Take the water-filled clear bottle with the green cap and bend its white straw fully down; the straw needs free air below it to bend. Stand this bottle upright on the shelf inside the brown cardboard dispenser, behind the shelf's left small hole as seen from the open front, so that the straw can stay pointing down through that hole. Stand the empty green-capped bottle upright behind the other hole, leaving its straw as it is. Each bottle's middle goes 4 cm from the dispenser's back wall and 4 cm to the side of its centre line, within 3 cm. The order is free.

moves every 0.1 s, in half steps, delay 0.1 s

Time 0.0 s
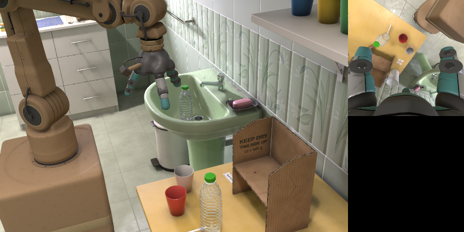C528 R480604483500600500470500595133t500420620i570540620m430540620e380539526

hold
R502500499500504500500t500504500i497498500m503498500
R503502498500508497500t500507500i494496500m506496500
R505508494499518496500t500510500i492495500m508495500
R508512491501528494500t500511499i491495499m509495499
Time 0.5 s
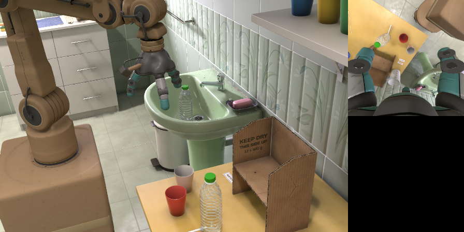C528 R481604483501600500474500597129t500425620i565537620m435537620e380539526

R513516488501540492500t500511499i491495499m509495499
R518518484502550489500t500511499i491495499m509495499
R517520482503556488500t500511500i491495500m509495500
R518522484505558486500t500511500i490494500m510494500
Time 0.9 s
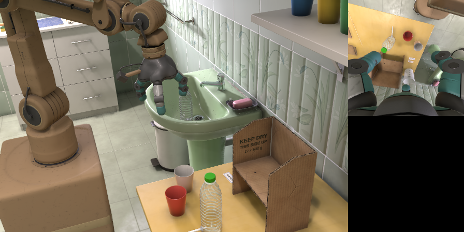C528 R484608480508600500506500600104t500438619i554531619m446531619e381539525

R519522483505558486500t500511500i490494500m510494500
R518524481505558486500t500511500i490494500m510494500
R518524481508560487500t500512500i490494500m510494500
R518524484511560484500t500512500i490494500m510494500
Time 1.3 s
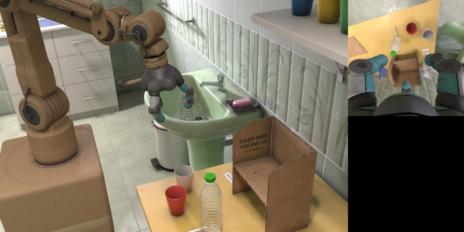C528 R488613476517598498547493588079t500452619i543525620m457525620e383539525

R518526484511560484500t500503500i496498500m504498500
R517524482512558486500t500503499i495497499m505497499
R518524484515558486500t500501500i499499500m501499500
R518526484516558485500t500504500i496498500m504498500
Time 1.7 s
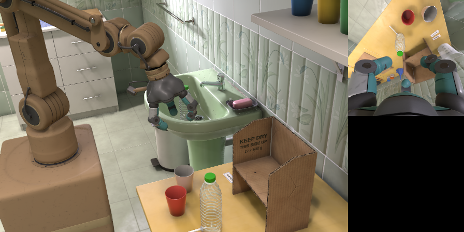C528 R492619473527596497579480558063t500459619i537521619m463521619e385539524

R517528482518558484500t500501500i499499500m501499500
R515528483518558484500t500503499i495497498m505497498
R516526485521558484500t500501500i498499500m502499500
R516526485521556484500i498499500m502499500
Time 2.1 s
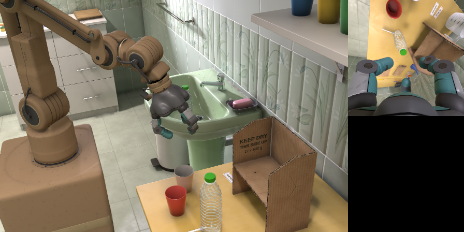C528 R495625469536593496592465516057t500462619i533519619m467519619e387539522

R517528482522556483500t500503499i496498499m504498499
R515528483523556485500t500499500i501500500m499500500
R516526485525554483500t500502500i497499500m503499500
R516528485525552483500t500499501i501501501m499501501
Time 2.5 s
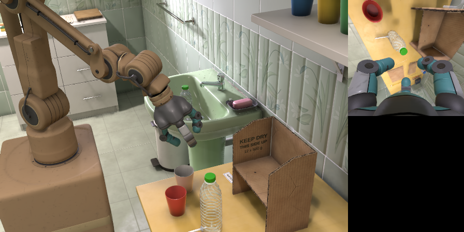C528 R499631466545589495585455471053t500463619i532518619m468518619e391539520

R515528486528552484500t500501500i498499500m502499500
R515528486528550484500t500499501i501501501m499501501
R513526488528548484500
R513526488531548484500
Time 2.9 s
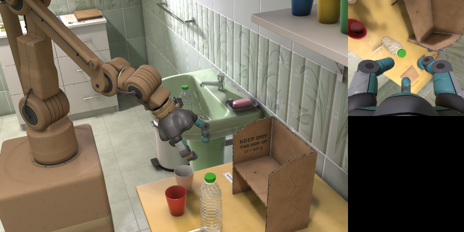C528 R503637463554584493560456434053t500463619i532518619m468518619e396540517

R512524489529542485500
R512520489523534487500
R507514492516526491500
R504510495511516494500
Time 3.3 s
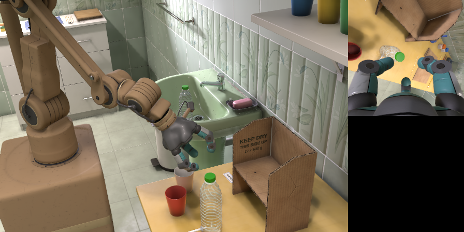C528 R505642460560580493534466412054t500462620i532519620m468519620e401541513

R500504497506508498500
hold
hold
R501502502
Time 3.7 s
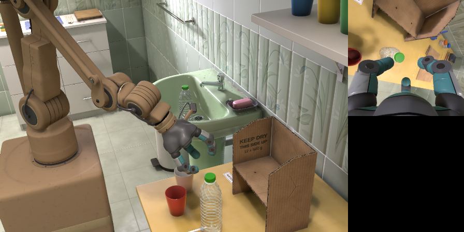C528 R505643460561579492528469409054t500462620i532519620m468519620e402542512

R504508499
R507516500
R512532499
R516544501500502500500
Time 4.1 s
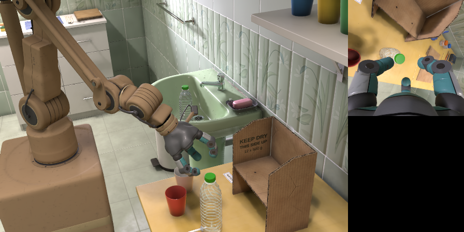C528 R507646460561579492528469409055t500462620i532519620m468519620e404542511

R519550498
R517550499t500503500i498499500m502499500
R513544500t500504500i497499500m503499500
R510534500500500500500t500504498i495497498m505497498
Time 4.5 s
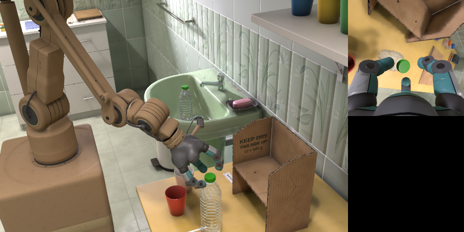C528 R510656460561579491527469409053t500463620i532518620m468518620e413546505

R507522500t500502500i498499500m502499500
R504514499t500501500i499499500m501499500
R500506500t500503500i497498499m503498499
Rt500500501i499500500m501500500
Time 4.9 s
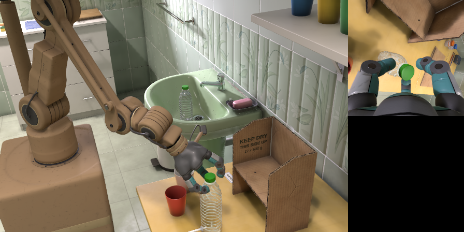C528 R512661459561579491527469409047t500466620i529517619m471517619e418548503

Rt500502499i497498499m503498499
Rt500501500i500500501m500500501
Rt500501500
R497498500
R496496501t500501500i499499500m501499500
Rt500505500i495497500m505497500
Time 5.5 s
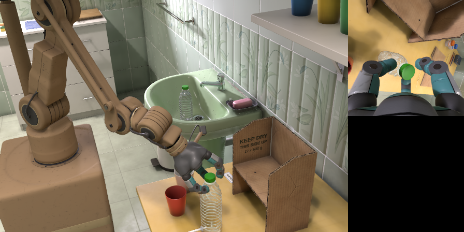C528 R511661459561579491527469409044t500468620i528516620m472516620e418548503

hold
Rt500505500i495497500m505497500
Rt500505500i495497500m505497500
Rt500501500i498499499m502499499
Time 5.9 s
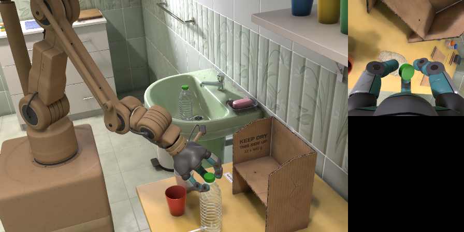C528 R511661460561579491527469409034t500473620i524514620m476514620e417548503

Rt500503498i495497497m505497497
Rt500504497i494496495m507496495
Ri494497496m506497496
hold
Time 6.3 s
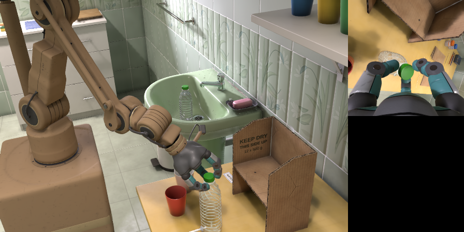C528 R511660460561579491527469409031t500474619i522513619m478513619e417548503

hold
hold
R500492500
R502480499
R506458501
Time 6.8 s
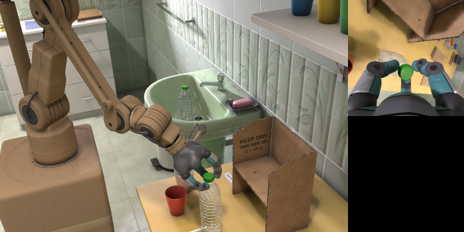C528 R511660460561579491527469409030t500474619i521512619m478513619e417548503

R514438502t500504498i495497497m506497497
R525420506500500500500
R536410508t500505498
R543406507500500500500i494496497m507496496
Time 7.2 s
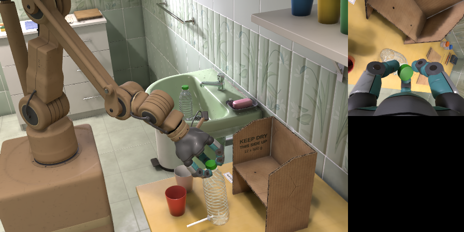C528 R514647460561579492527469409029t500474619i521512618m479512619e410544508

R550406510501500502500t500506497i493496496m508495495
R557418509
R566434510
R577458512500500500500
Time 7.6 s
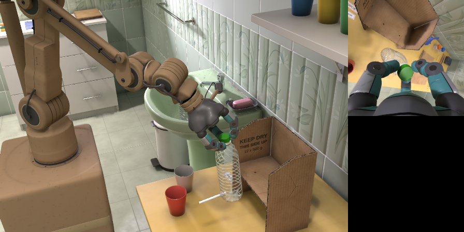C528 R524628462559580492528470409028t500474619i520512618m479512619e406542512

R585480516
R592496515498500501500
R592504515
R585506516500500500500
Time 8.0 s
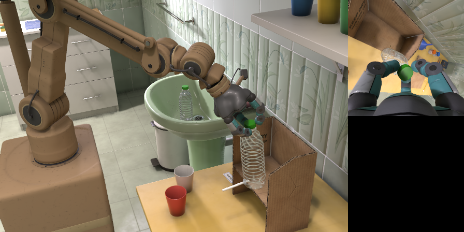C528 R542623465558581492528471409028t500474619i520512618m479512619e417546510

R574506514
R553504510
R532502506
R514500502500500500500t500504498i497498498m505496497
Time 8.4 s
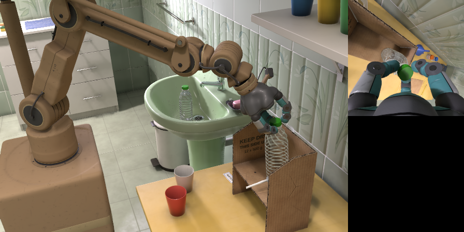C528 R558624468558581492528471409028t500474619i520512618m479512619e429552508

Ri497498498m505496497
Rm505496497
R497498500i496497498m505496497
hold
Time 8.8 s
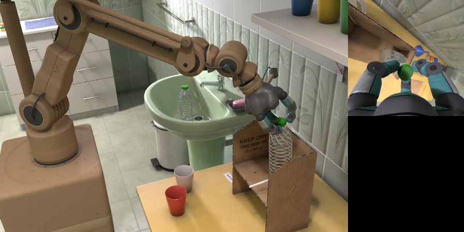C528 R560624468558581492528471409029t500474619i521512618m479512619e430553507

hold
hold
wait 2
R504500502
R512502506
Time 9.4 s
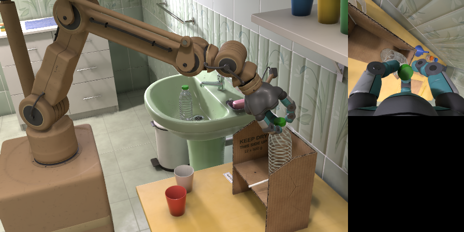C528 R560624468558581492528471409029t500474619i521512619m479512619e430553508

R522508509
R527512509
R523514507
R515512506
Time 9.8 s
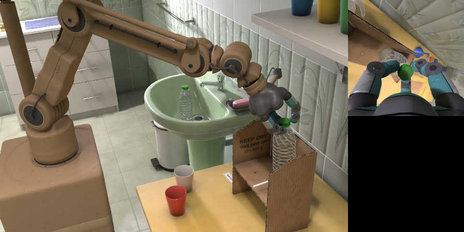C528 R564626469558581492528471409029t500474619i521512619m479512619e433555507

R508510504
R504508502
hold
Rt500503498i497498498m503497497
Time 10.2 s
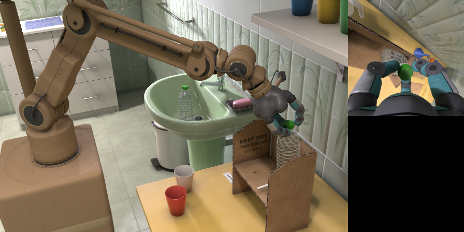C528 R566629470558581492528471409029t500474619i521512619m479512619e436557507

Rt500501499i499499499m501499499
Rt500499500i501500500m499500500
hold
Rt500499500i501500500m499500500
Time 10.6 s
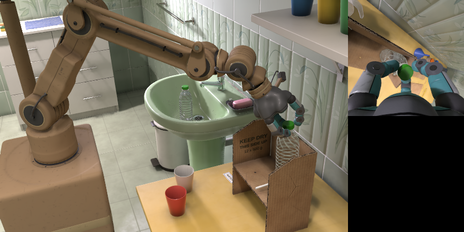C528 R566629470558581492528471409030t500473619i521512619m478513619e436557507

Rt500499500i501501500m499501500
Rt500497500i503502500m497502500
Rt500493500i507504500m493504500
Rt500493500i507504500
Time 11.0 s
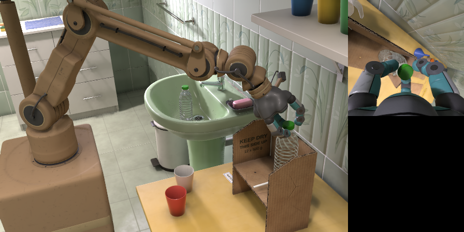C528 R566629470558581492528471409034t500472619i523513619m477513619e436557507

Rm494503501
Rt500497501i504502501
hold
hold
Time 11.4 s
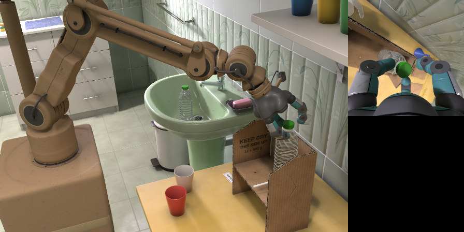C528 R566629470558581492528471409049t500464620i530517620m470517619e436557507

hold
R493494500
R486486501
R476476501
R464468502
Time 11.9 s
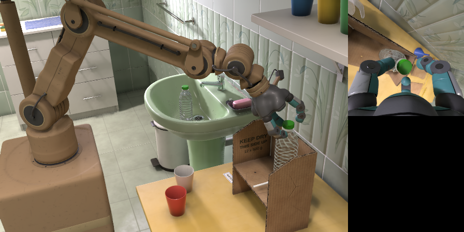C528 R564627470558581492528471409050t500464620i530517620m470517620e434556507

R450464510501500502500
R440464523505502504500t500499500i501501500m498501500
R433472538508502507500t500496500i504503500m495503500
R429482552509502508500t500492500i507504500m493504500
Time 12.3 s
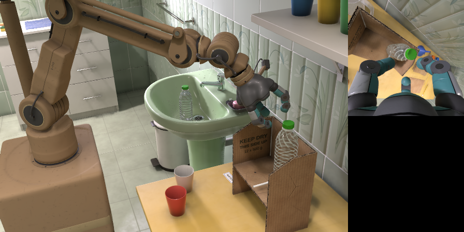C528 R553619474556582493528473408051t500464620i531518620m469518620e425550510

R426492564511504512500t500490500i510505500m491505500
R422498572514506512500t500489500i511506500m490506500
R424502575514506512500t500488500i511506500m489506500
R427504579514504512500i508505500m491505500
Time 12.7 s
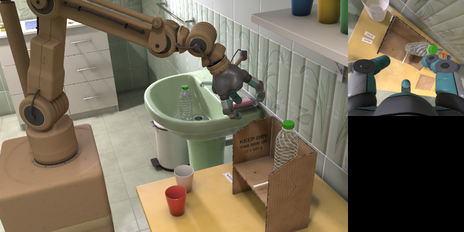C528 R537618488550586499526483405073t500453620i540523620m460523620e411544516

R435508582514504515500
R444512588514504515500
R456514594512504513500
R467518598511504512500
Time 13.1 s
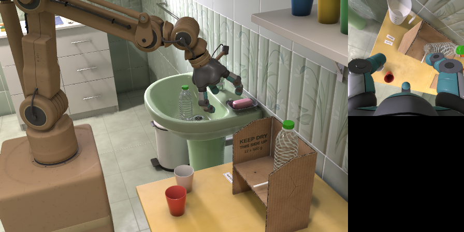C528 R524620506542591506524495403087t500446620i546527620m453527620e400541521

R475522602510504510500
R483524606510504510500
R486524607511504512500
R486524607511504512500
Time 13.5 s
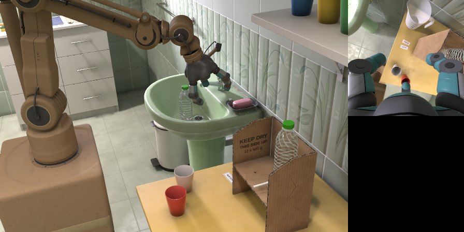C528 R518625528535593511521503402088t500446620i547527620m453527620e397540523

R483524606510504510500
R483524606510504510500
R483526606510504510500
R486526607510504510500
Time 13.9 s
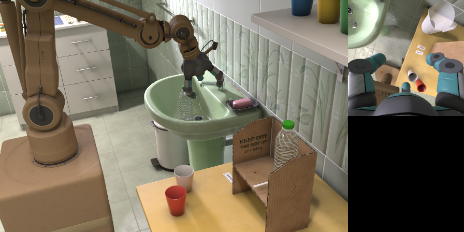C528 R515630551529594516517511402088t500446620i547527620m453527620e400540526

R486524607510504510500
R484522605511502512500
R483524606511502512500
R483526606510504510500
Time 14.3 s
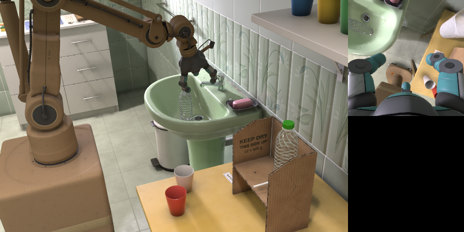C528 R511636576521595523513520403088t500446620i547527620m453527620e407542532

R484524605510504510500
R484524605510504510500
R484524605508504511500
R483524606508504511500
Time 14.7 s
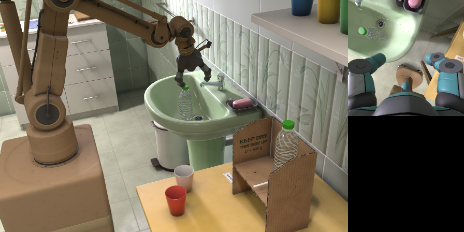C528 R508641596516595527508526404088t500446620i547527620m453527620e412544537

R484524605510504510500
R483524603510504510500
R484526601508504511500
R485530599508504511500
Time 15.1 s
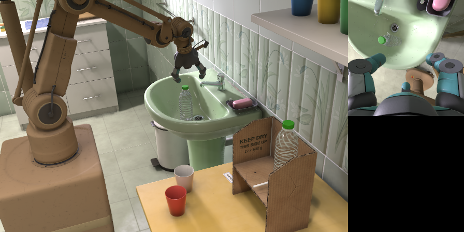C528 R504646619509594532503532405088t500446620i547527620m453527620e419549546

R486534594509502508500
R487538585508502507500
R487542575505502506500
R489546568504502505500
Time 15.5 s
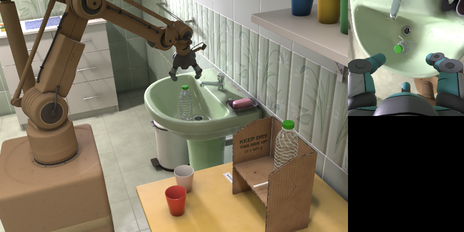C528 R501654638504593537499537407088t500446620i547527620m453527620e425556557

R491542557502502503500
R491534544502500503500
R495522529
R498514517503500500500
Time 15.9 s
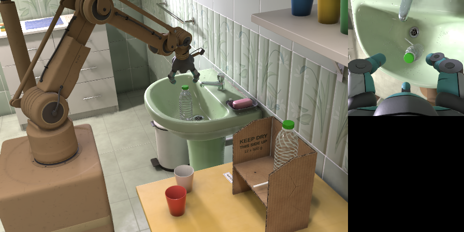C528 R499663650502592538497538408088t500446620i547527620m453527620e429563565

R499506508
hold
hold
hold
R500506500500504500500
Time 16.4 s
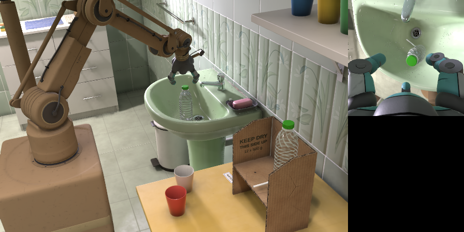C528 R499664651502592539497539408088t500446620i547527620m453527620e430564567

R500518500500506500500
R500534503500508500500
R500546503498510501500
R500556503498508501500
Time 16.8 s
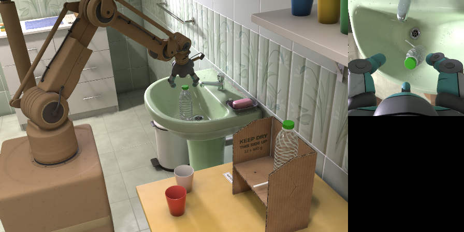C528 R499670652504592539492539408088t500446620i547527620m453527620e431566568

R500562503500506500500
R500560500
R499558498t500501500i499499500m501499500
R500550500t500505500i496498500m504497500
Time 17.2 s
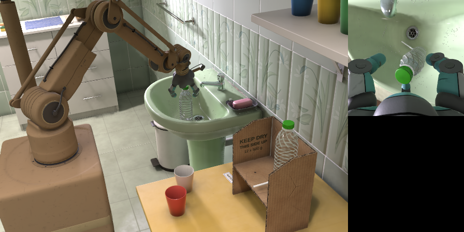C528 R499683652505592539489539409088t500446620i547527620m453527620e435572572

R500538500t500508500m507496500
R499524498t500505500i496498500m504498500
R499514498t500505500i496497500m504497500
R500506500t500504500i495497500m504498500
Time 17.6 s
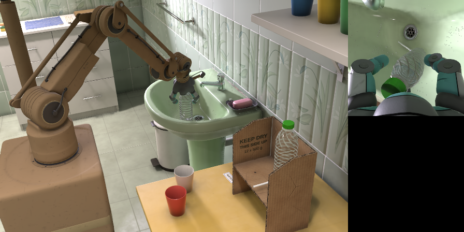C528 R499690652505592539489539409078t500452620i543525620m457525620e438577575

Rt500503499i497498499m503498499
Rt500508498i491495498m510494498
Rt500503500i498499500m502499500
Rt500504500i496498500m503498500
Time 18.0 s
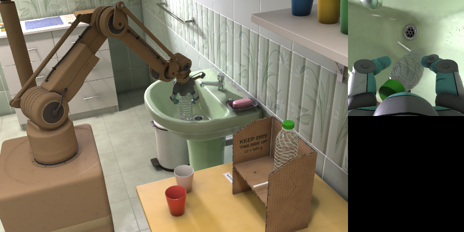C528 R499691652505592539489539409065t500458619i537522619m463521619e438578575

Rt500504501i501501501m503498501
Rt500505500
Rt500505500m504498500
Rt500505500m499500500
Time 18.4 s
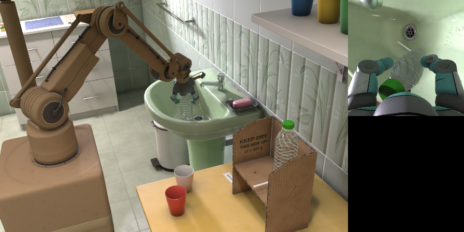C528 R499691652505592539489539409061t500462620i538522620m465520620e438578575

Rt500507497i489494496m510494496
Rt500514493i480488491m519489490
Rt500518489i473485484m526485483
Rt500517491i474485486m525486484
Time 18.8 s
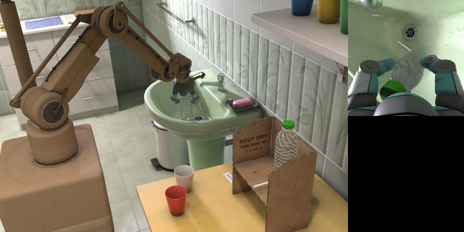C528 R499691652505592538489539408055t500466618i536521619m467519619e438578575

Ri475486486
Rt500515492
Rm524487485
hold
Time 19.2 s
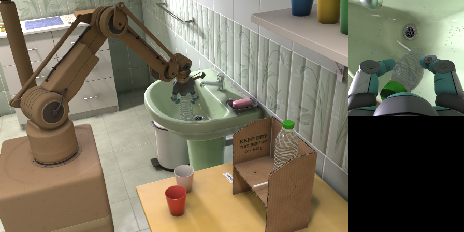C528 R499691652505592538489539408053t500467618i535520619m468518619e438578575

R499496498
R499490498
R499478498
R500460497500498500500
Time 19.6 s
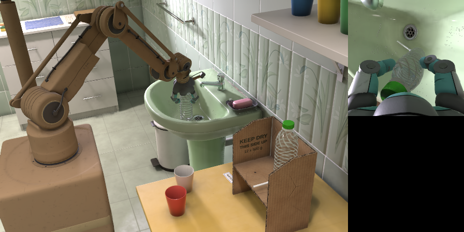C528 R499690652505592538489539409053t500467618i535520619m468518619e438577575

R501444494500494500500
R502424489500484500500
R502410483500474500500
R503406475500462500500
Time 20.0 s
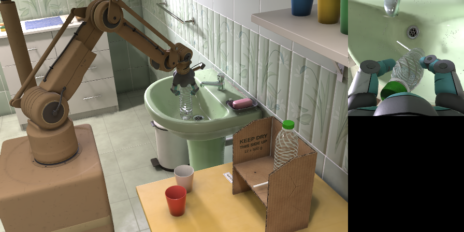C528 R499677651501592538497538408053t500467618i535520619m468518619e435571571

R506408468500452500500
R507412462501444502500i475487486m524488485
R507416460501440502500i475487486m524488485
R507428457500438500500i475487486m524488485
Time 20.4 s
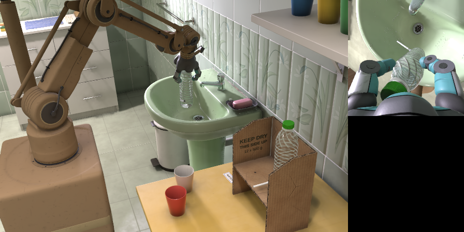C528 R500658644487592536530539413053t500467618i535520619m468518619e433564564

R506444452500438500500t500515493i475487486m524488485
R509464446500440500500i475487486m524488485
R508478441500440500500i475487486m524488485
R508490438500438500500i475487486m524488485
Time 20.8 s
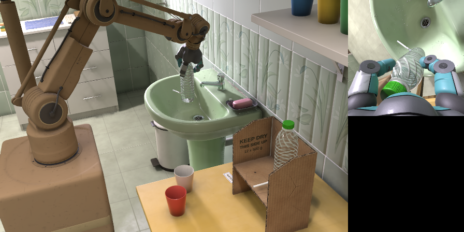C528 R502648633473592527566539435053t500467618i535520619m468518619e434563560

R509498436500438500500i475487486m524488485
R510500434498440501500i475487486m524488485
R509500433498440501500i475487486m524488485
R509500436498440501500i475488486m524488485
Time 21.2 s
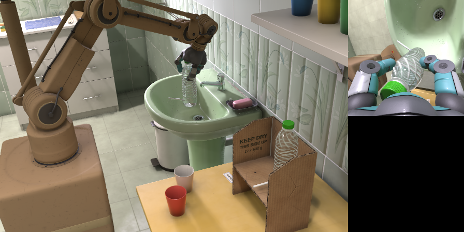C528 R504647619463592513587539471053t500467618i535520619m468518619e437564558

R509500436500440500500i475488486m524488485
R509500436499440498500i475488486m524488485
R508500434499438498500i475488486m525488485
R508500434497438500500i475488486m525488485
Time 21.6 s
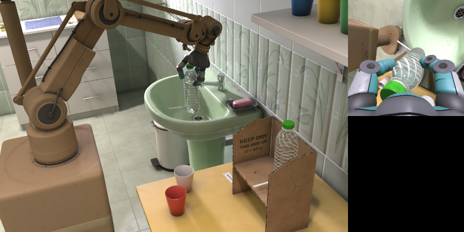C528 R505648605461592496591539512053t500467618i535520619m468518619e439564556

R509502436497440500500i474488486m525489485
R507502437497440500500i474488485m525489484
R507502437500438500500i474488485m525489484
R507508440500440500500i474488485m525489484
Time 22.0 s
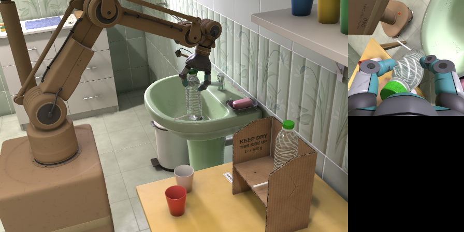C528 R507648592467592479577539550053t500466618i535520619m468518619e437563554

R508516444499440498500i474488485m525489484
R509528453499440498500i474488485m525489484
R508536461499440498500i474488485m525489484
R509546466499440498500i474488485m525489484
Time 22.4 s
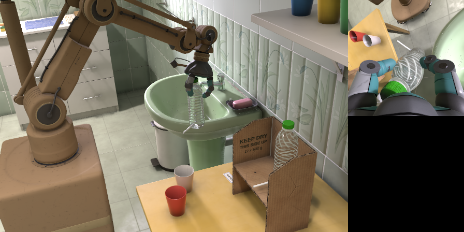C528 R509653580479592467548539579053t500466618i535520619m468518619e435560552

R507552470499440498500i474488485m525489484
R508554471499440498500i474488485m525489484
R508554474499442498500i474488485m525489484
R506556475499446498500i474488485m525489484
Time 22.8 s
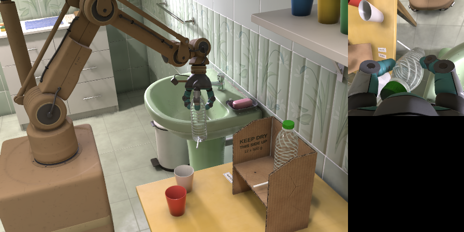C528 R511665574495592461509539592053t500466618i535520619m468518619e435560552

R504560479499452498500i474488485m525489484
R505562484500462500500i474488485m525489484
R503560488500472500500i474488485m525489484
R501552492500482500500i474488485m525489484
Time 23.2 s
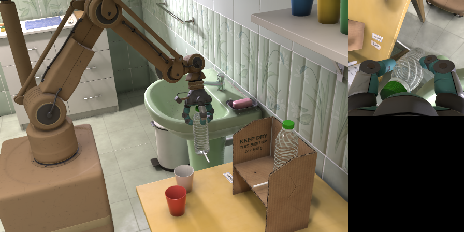C528 R512678570508592462479539590053t500466618i535520619m468518619e438563553

R499542496500488500500t500514493i474488485m525489484
R499528498500492500500i474488485m525489484
R500516500i474488485m525489484
R498506501i474488485m525489484
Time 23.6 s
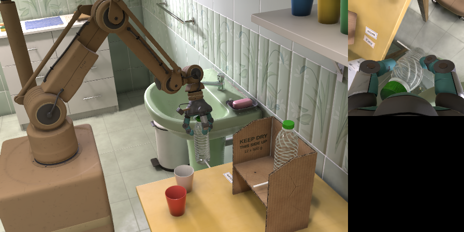C528 R513687569512592462472539587053t500466618i535520619m468518619e443567555

Ri474488485m525489484
Ri474488485m525489484
Ri474488485m525489484
R499496498i474488485m525489484
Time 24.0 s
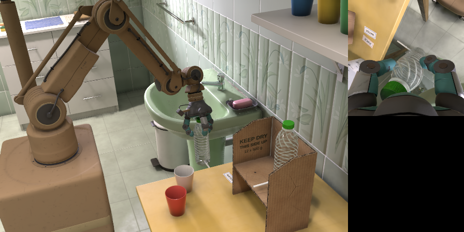C528 R513688569512592462472539588053t500466618i535520619m468518619e443568555

R501496492500498500500i474488485m525489484
R505498484i474488485m525489484
R510498470502498499500i474488485m525489484
R514496459i474488485m526490484
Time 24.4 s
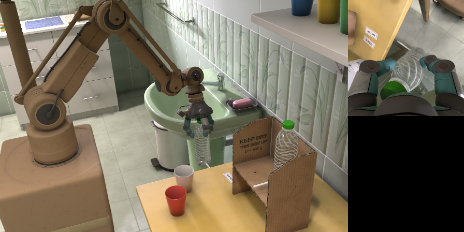C528 R513688566512592463471539587053t500466618i535520619m468518619e443568554

R513488460i474488485m526490484
R508480471i473488485m526490484
R504474482499498498500i473488485m526490484
R502472489497500500500i473488485m526490484
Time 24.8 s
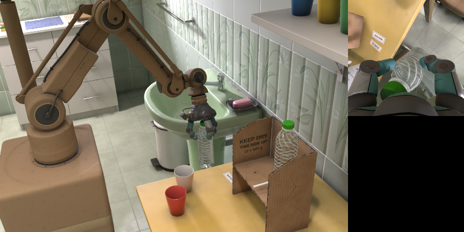C528 R516686559513592463470539587053t500466618i535520619m468518619e444566550

R501472492496500498500i473488485m526490484
R501472492493500498500i474488485m526490484
R501472494490500497500t500514493i473488485m526490484
R500472497486500495500i473488485m525490484
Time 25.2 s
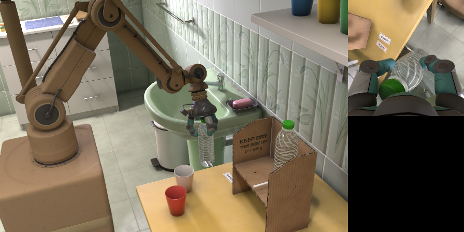C528 R516681557514591461471541586054t500466618i535520619m468518619e441564549

R499476498485500494500i473488485m525490484
R499480498482500493500i473488485m525490484
R500482500482500493500i473488484m525490484
R498484501482500493500i473488484m525490484
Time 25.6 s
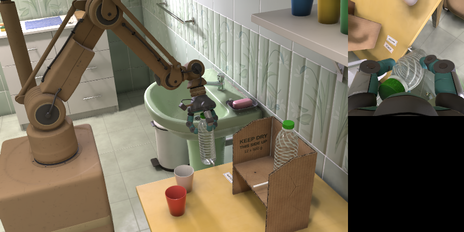C528 R516677557517586452472551582054t500466618i535520619m469518619e440563550

R498488501482500493500i473488485m525490484
R500490500484500495500i474489486m525490485
R500492497486500495500i474489486m525490485
R499492496489500496500i474489486m525490485
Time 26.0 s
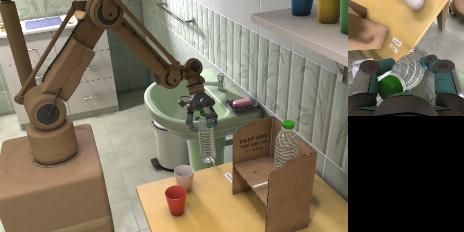C528 R517675557520581445474559577054t500466619i536521619m469518619e439563552

Ri474489486m525490485
Ri474489485m525490484
Ri473488485m525490484
Ri473488485m525490484
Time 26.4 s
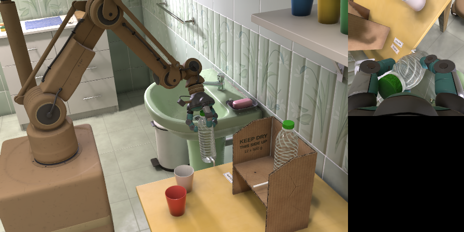C528 R516675557520580443474560576054t500466619i536521619m469518619e439563553

Ri473488485m525490484
R500490500498500501500i474489486m525490485
R497482502504502505500i474489486m525490485
R496472505512504506500i473488485m525491484
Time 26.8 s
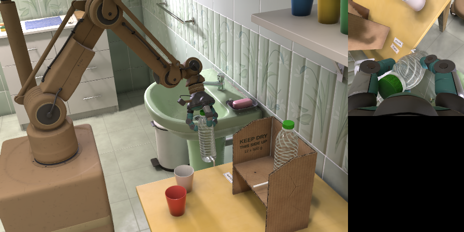C528 R517674557519581444474559577054t500466619i536521619m469518619e439563552

R496466508520508507500i473488484m525491484
R498466504520522507500i472488484m525491484
R500472497516536505500i473488485m525491485
R504480489508554501500i473488485m525491485
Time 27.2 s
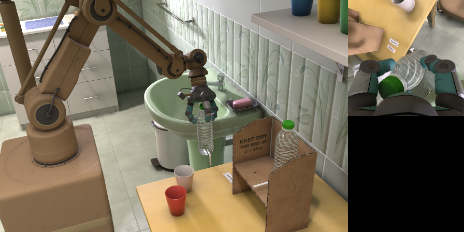C528 R516667558509588454481547586053t500466618i536521619m469518619e436559548

R507486482503566500500i473488484m525491484
R508490481500570500500t500513494i472488484m525491484
R508490481500572500500i472488484m525491484
R507488480500572500500i472488484m525491484
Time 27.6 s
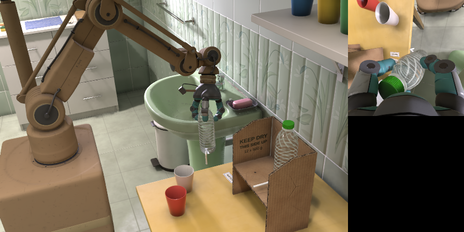C528 R517665555487590457523544586053t500466618i536521619m469518619e440562546

R507488480502572499500i473488484m525491484
R509490478502572499500i473488484m525491484
R507490477503572498500i473488484m525491484
R507492477504572495500i472488484m525491484
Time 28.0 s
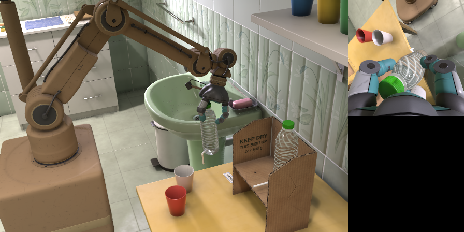C528 R519664551468590471565544562054t500466618i536521619m469518619e446565542

R506492475502572493500i472488484m525491484
R508496474504570495500i472488484m525491484
R509498473503570498500i473488484m525491484
R510500470504570502500i473488484m525491484
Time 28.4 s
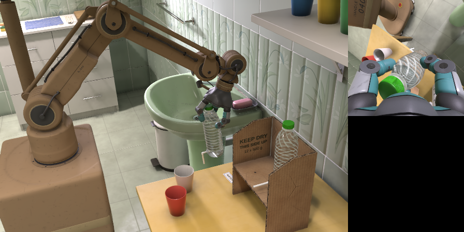C528 R521663546461592492589540521054t500466618i536521619m469518619e448566535

R510500470502570503500i472488484m525491484
R510500470502570506500i473488484m525491484
R508500471500568507500i472488484m526491484
R508500471501564504500i473488484m526491484
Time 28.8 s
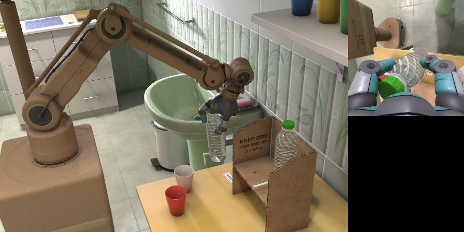C528 R523664539459590515586543474053t500466618i536521619m469518619e450567528

R506500475500558500500i472488484m526491484
R504498482500544500500i472488484m526491484
R502498489500526500500i473488484m526492484
R502498493500512500500i472488484m526492484
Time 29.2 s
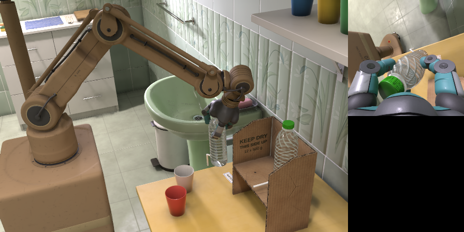C528 R524665535466590529570544444053t500466618i536521619m469518619e450567522

Ri472488484m526492484
Ri472488484m526492484
R498496501i472488484m526492484
Ri472488484m526492484
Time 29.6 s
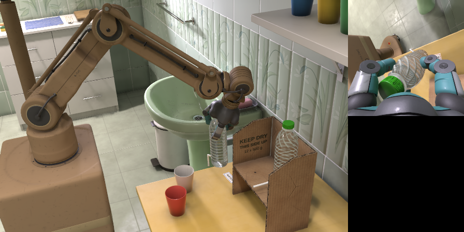C528 R525665534467590530568544442053t500466618i536521619m469518619e449566521

Ri472488484m526492484
R500500500i472488484m526492484
R500504500501500502500t500512495i472488484m526492484
R500510500504502505500i472488484m526492484
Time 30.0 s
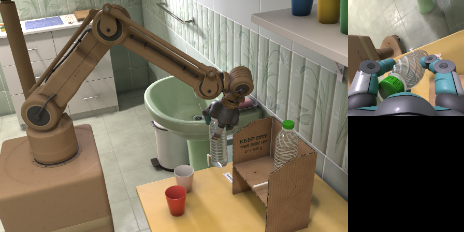C528 R525665535467590530568545442054t500466618i536521619m469518619e450566521

R500518500505502506500i472488484m526492485
R500524500504500505500i472488484m526492485
R500524500i472488483m526492484
R500518500i472488483m526492484
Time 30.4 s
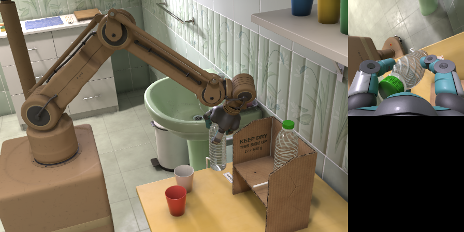C528 R525670535464587533566549443054t500466618i536521619m469518619e453570521

R499510498i472488483m526492484
R499504498i472488484m526492485
Ri472488484m526492485
R498500501t500506498i484493494m514495494
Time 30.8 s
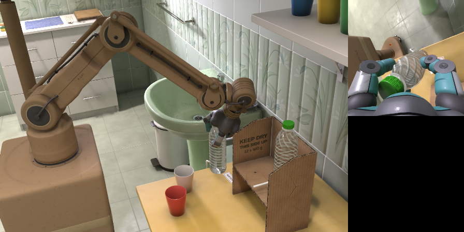C528 R524673535464587533566549443054t500466618i536521619m469518619e454572521

Rt500501500i499500500m501500500
Rt500499500i500500501m499500500
Ri500500499
Rt500499500i500500499
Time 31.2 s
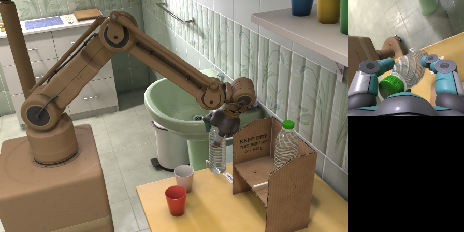C528 R524672535464587533566548443058t500464619i538522620m467519619e454572521

Rm500500499
Rt500495500i503502500m496502500
Rt500487500i507504500m492505500
Rt500485500i511506500m487507500
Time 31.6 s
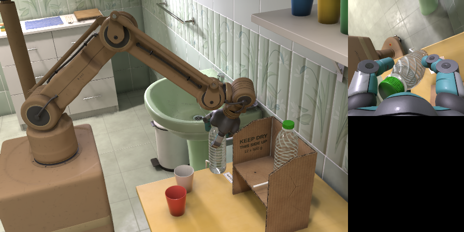C528 R524673535464587533566548443063t500461619i539523619m465520619e454572521

Ri507504501m488507500
Rt500495500i503502500m494504500
Ri499500500m499501500
Ri498499500
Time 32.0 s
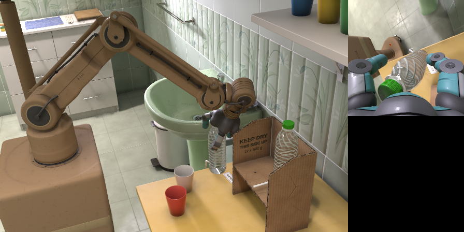C528 R524673535464587533566549443085t500449619i547527619m454527619e454572521

hold
hold
R500494500496504498500
R500490500491510492500
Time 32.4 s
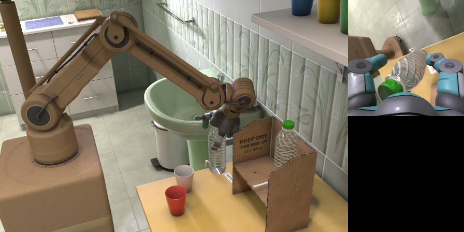C528 R524673535464588532566548443084t500449619i545526619m455526619e454572521

R496482501482516483500
R494474502476522478500t500501500i499499500m502499500
R494470502469530473500t500505500i496497500m505497500
R497472502467536467500t500508500i493496500m507496500
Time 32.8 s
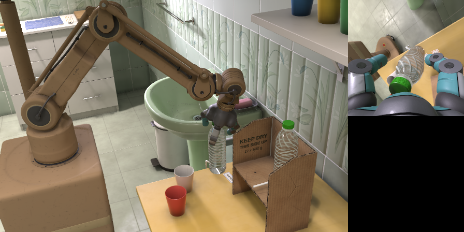C528 R524668535483596521561527425081t500450619i544526619m456525619e444561524

R497476502469536463500t500511500i490494500m509495500
R497478502471536462500t500511500i490494500m510494500
R496480501474538459500t500510500i490494500m510494500
R497482502476536458500t500502499i496498499m504498499
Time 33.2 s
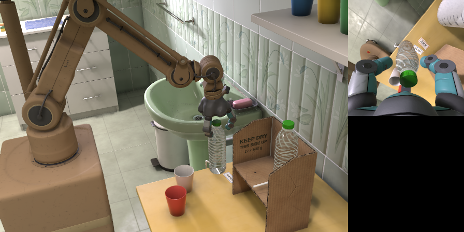C528 R524664535509600503544498410060t500461619i535520620m465520619e434554527

R497486502480534460500t500500501i499500500m500500501
R497488502483528465500t500502500i498499500m501499500
R498490501489520473500t500501500i498499500m502499500
R498494501494512482500t500506497i491495496m509495496
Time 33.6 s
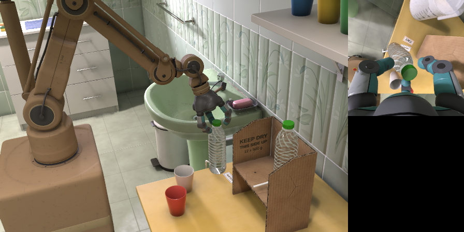C528 R523661536534593484519477404053t500464619i532519619m467519619e425549530

R500498500497506492500t500501500i498499500m502499500
R500498500499502498500t500502500i497498499m503498499
Rt500505498i493496497m507496497
Rt500499501i501501501m499501501
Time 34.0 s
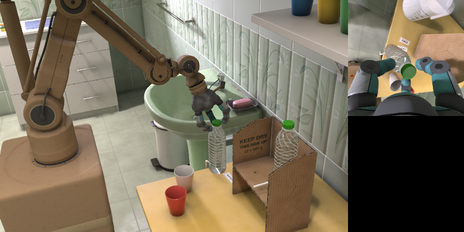C528 R523660536539590481513474404045t500466619i528516618m472516618e423548531

Rt500502499i497498499m503498499
R500500497t500497502i505503503m496503503
R502500493t500499501i502501502m498501502
R502500493t500502502i503502502m501499502
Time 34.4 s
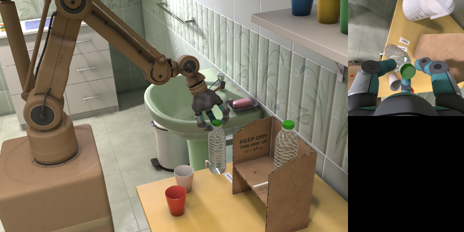C528 R523660535539590481513474404043t500467619i527516619m473516619e423548531

Rm503498500
Rt500505500m504497500
Rt500506500m505497500
Rt500506500
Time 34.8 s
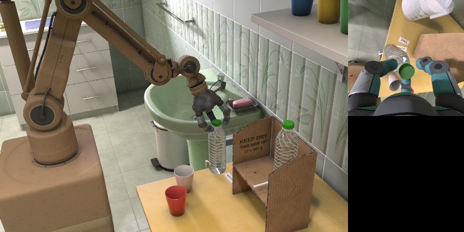C528 R524660535539590481513474404041t500470620i529517620m475514620e423548531

Rt500506500m505497500
Rt500506500m505497500
Rt500501500m506497502
Rt500502499i498499499m506497502
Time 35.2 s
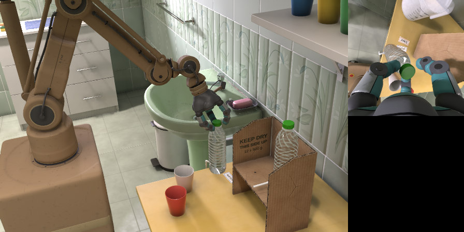C528 R524660535539590481513474404034t500477620i529517620m479512621e423548531

Rt500505497i494496497m506497495
Rt500507496i492495496m507496492
Rt500506497
Rt500506496i494496497m507496493
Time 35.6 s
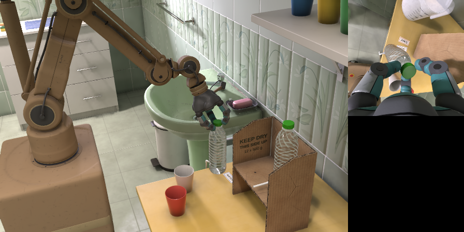C528 R524660535538590481513475404028t500478619i526515619m482511620e423548531

Rt500507496i493496496m508495493
R497498500498500501500i492495496m509495493
hold
R500496500
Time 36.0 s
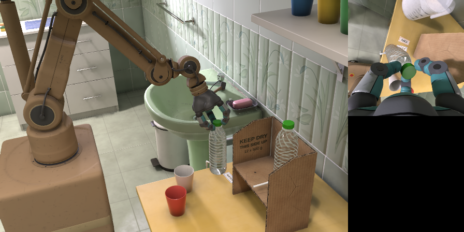C528 R523661535538591481513474404028t500479619i526515618m482511619e424548531

hold
R500488500
R497476500
R497460500
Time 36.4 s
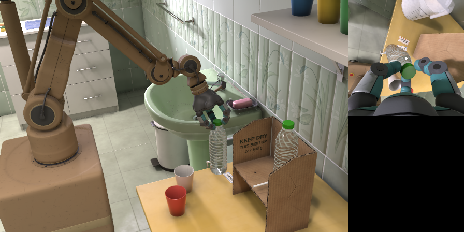C528 R524659535538591481514474404027t500479619i526515618m482511619e423548531

R497440500t500507496i492495496m509494493
R497422500t500508495i491494495m510493492
R494412495500498500500t500509495i489493494m511492491
R486410485500490500500t500510494m512492490
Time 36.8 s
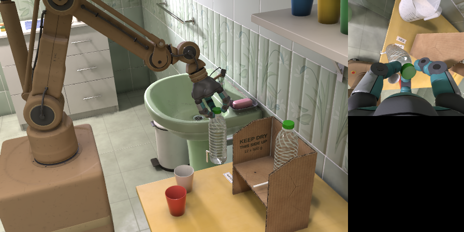C528 R523646534538591481514474404027t500479619i525515618m482511619e415545529

R479414476500484500500m512491490
R468420461500476500500m512491490
R464430449500468500500m512491490
R463442435500460500500i489493493m512491490
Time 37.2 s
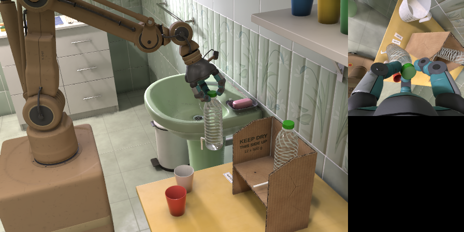C528 R518629528539591487528475407027t500479619i525514618m482510619e400540526

R471452426500456500500m511491490
R484462419500456500500m511491490
R497470414500456500500m511491490
R512478410497454500500m511491490
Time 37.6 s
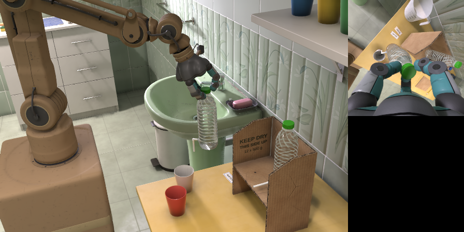C528 R513619512541591501556476420026t500479619i525514618m482510619e388539523

R527484409497454500500m511491490
R540488417498458501500m511491490
R551490426498460501500m511491490
R565494440500464500500m511491490
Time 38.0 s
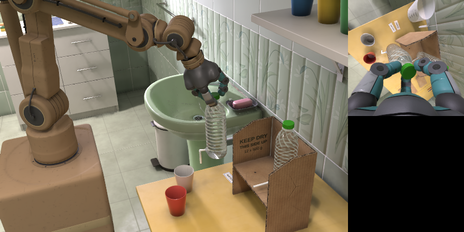C528 R520616494538592513578476443026t500479619i525514618m482510619e397540520

R574496456500470500500m511491490
R578498473500478500500m511490490
R576500487499486498500i490493494m511490491
R572502498499492498500i490493494m511490491
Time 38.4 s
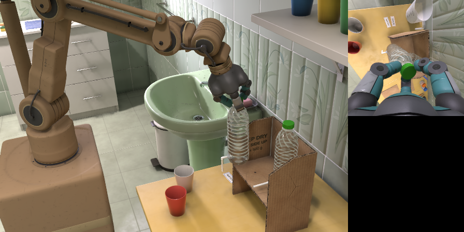C528 R536616485534592521588476460026t500479619i525514618m482510618e415545512

R568502506i490493494m511490491
R564502512i489493493m511490490
R560502512i490493493m511490490
R548502511i490493493m510490490
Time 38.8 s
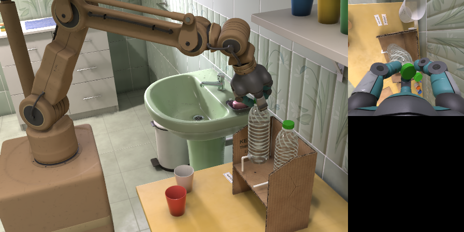C528 R551618487534592521589476462026t500479619i525514618m482510619e429552509

R539500508t499509495i490493494m510490490
R526498505t499509494i490493494m510490490
R515496503t499509494i490493494m510490490
R507496502t499509494i490493494m510490490
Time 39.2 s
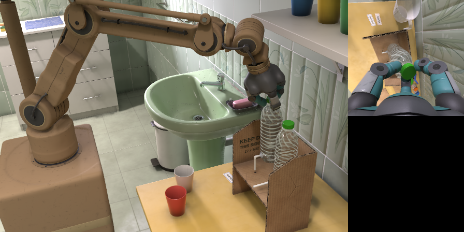C528 R559619488534592521589476462026t500479619i525514618m482510619e436557508

Rt499509495i490493494m510490491
Rt499509495i490493494m510489491
R497496500i490493494m510489490
Rt499509494i490493494m510489490
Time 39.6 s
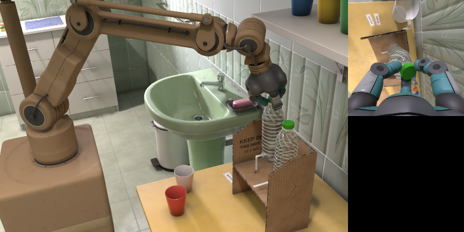C528 R559619489534592521589476462026t500479619i525514618m482510619e437557508

Rt499509494i490493494m510489490
Rt499509494i490493494m510489490
R497498502t499509494i490493494m510489490
R496502505t499509494i490493494m510489490
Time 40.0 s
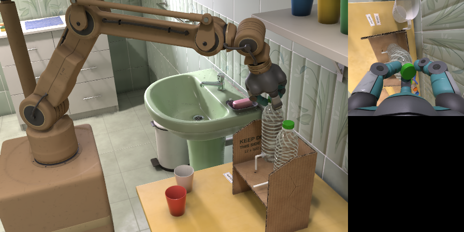C528 R559619489534592521589476462026t500479618i525514618m482510618e437557508

R499506508t499509494i490493494m510489490
R500508510t499509494i490493494m510489490
R499508508t499509494i490493494m510489490
R497508502t499509495i490493494m510489490
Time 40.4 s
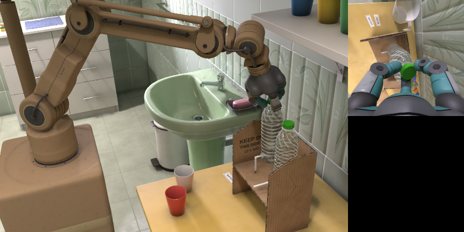C528 R559621490534592521589476462026t500479618i525514618m482510618e437557509

R496508498t499509495i490493494m510489490
R498506497t499509495i490493494m510489490
R499506498t499510494i491493494m510489490
R499504498t499510494i491493494m510489490
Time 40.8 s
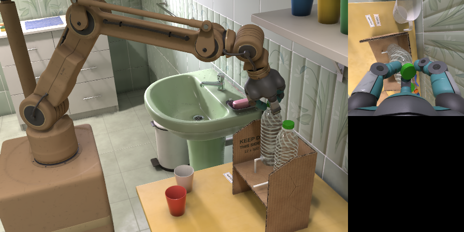C528 R559623490534592521589476462026t500479618i525514618m482510618e437557509

Rt499510494i491493494m510489490
Rt499510494i491493494m510489490
R498496501t499510494i491493494m510488490
Rt499510494i491493494m510488490
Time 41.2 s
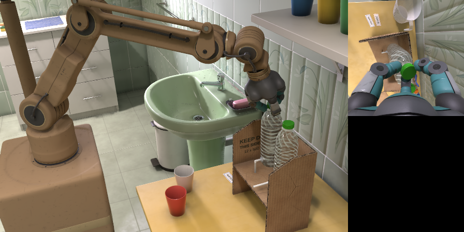C528 R559624490534592521589476462026t500479618i525514618m482510618e437558508

Rt499510494i491493494m510488490
Rt499510494i491493494m510488490
R497500500t499510494i491493494m510488490
R500504500t499510494i491493495m510488490
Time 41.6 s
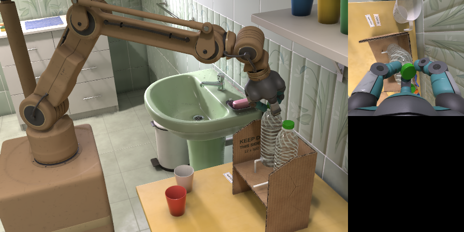C528 R559624490534592521589476462026t500479618i525514618m482510618e437558509

R500508500t499510494i491493495m510488490
R500512500498500501500t499510495i491493495m510488490
R500514500t499510494i491493494m510488490
R500512500t499510494i491493494m510488490
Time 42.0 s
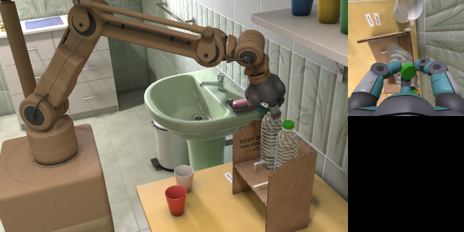C528 R560627490534592521589476462026t500480619i525515618m482510618e438558508

R500508500t499509494i491493494m510488490
R499502498t499509495i491493495m510488490
R499500498t499509495i491493495m510488490
R498500501501500502500t499508495i492494495m511491491
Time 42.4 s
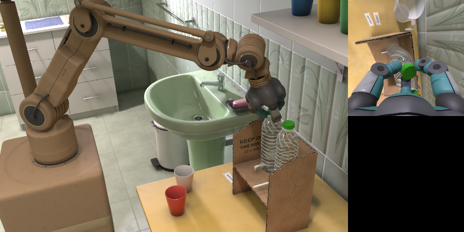C528 R560629490533592521589476462026t500480619i525515618m482510618e439559508

Rt500504498i496497498m504495497
Rt500499500i499500500m499500500
Ri501500500
R499498498m499500500
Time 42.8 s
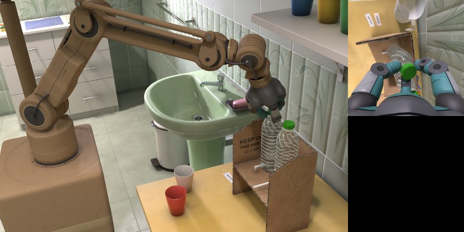C528 R560629491533592521589477462029t500478619i526515618m481511619e439559508

Rt500499499
Rt500498499i501501499m499501499
Rt500493500i505503500m494503499
Rt500487501i511506501m488507500
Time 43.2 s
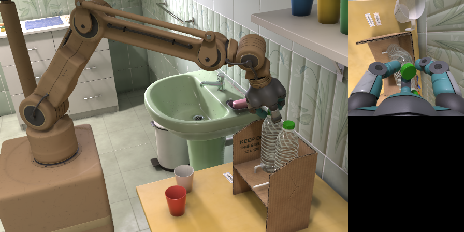C528 R560629490533592521589477462032t500477618i527516618m480512619e439559508

Rt500489501i509505501
Rm493504501
Ri502501501
Ri500500501
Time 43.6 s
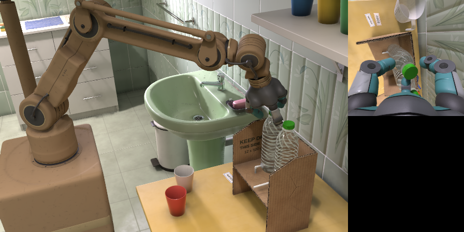C528 R560629490533592521589477462054t500465619i536521619m470517619e439559508

Ri498499500
hold
Ri497498500
Ri497498500
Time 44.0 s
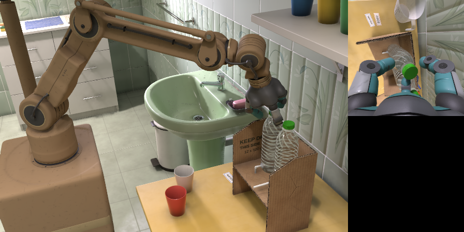C528 R560629490533592521589477462053t500465619i535520619m469518619e439559508

Ri497498500
R497494500i497498500
R495486496
R487474492
R479462489t500499500i501500500m499501500
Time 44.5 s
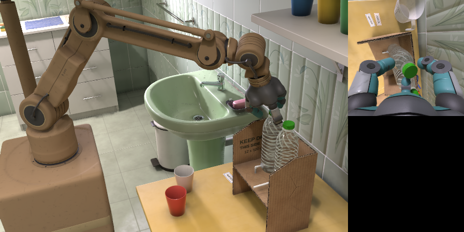C528 R559628490533592521589477462051t500465619i531518620m469518619e439559508

R465450484t500495500i504502500m496502500
R451442479t500492500i507504500m493504500
R445444477t500490500i509505500m491505500
R445452477t500489500i510506500m490506500
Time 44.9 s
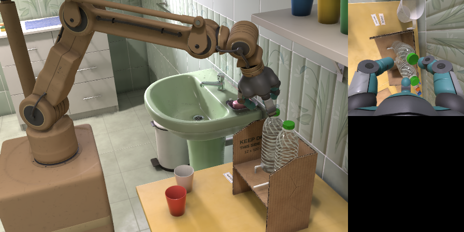C528 R552618487533592521589477462057t500461620i534519620m467519619e432554508

R454466482m492505500
R469478489t500495500
R485488494
R495496496i502501500
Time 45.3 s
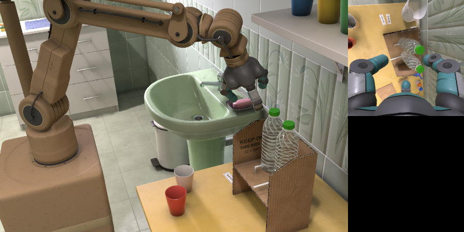C528 R543610483533592521589477462078t500450620i542525620m457525619e423549509

hold
hold
hold
hold
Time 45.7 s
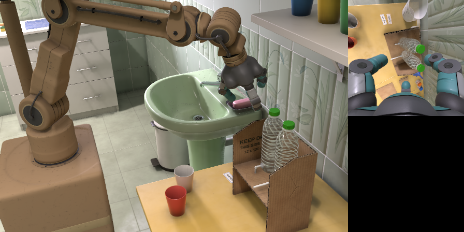C528 R542610482533592521589477462081t500449620i544525620m456525619e423549509

hold
hold
hold
hold
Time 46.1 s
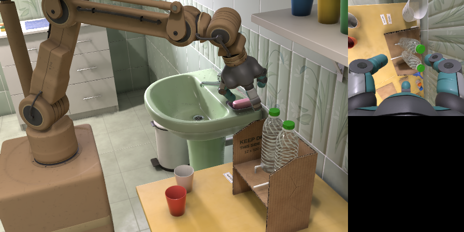C528 R542610482533592521589477462081t500449620i544525620m456525619e423549509

done
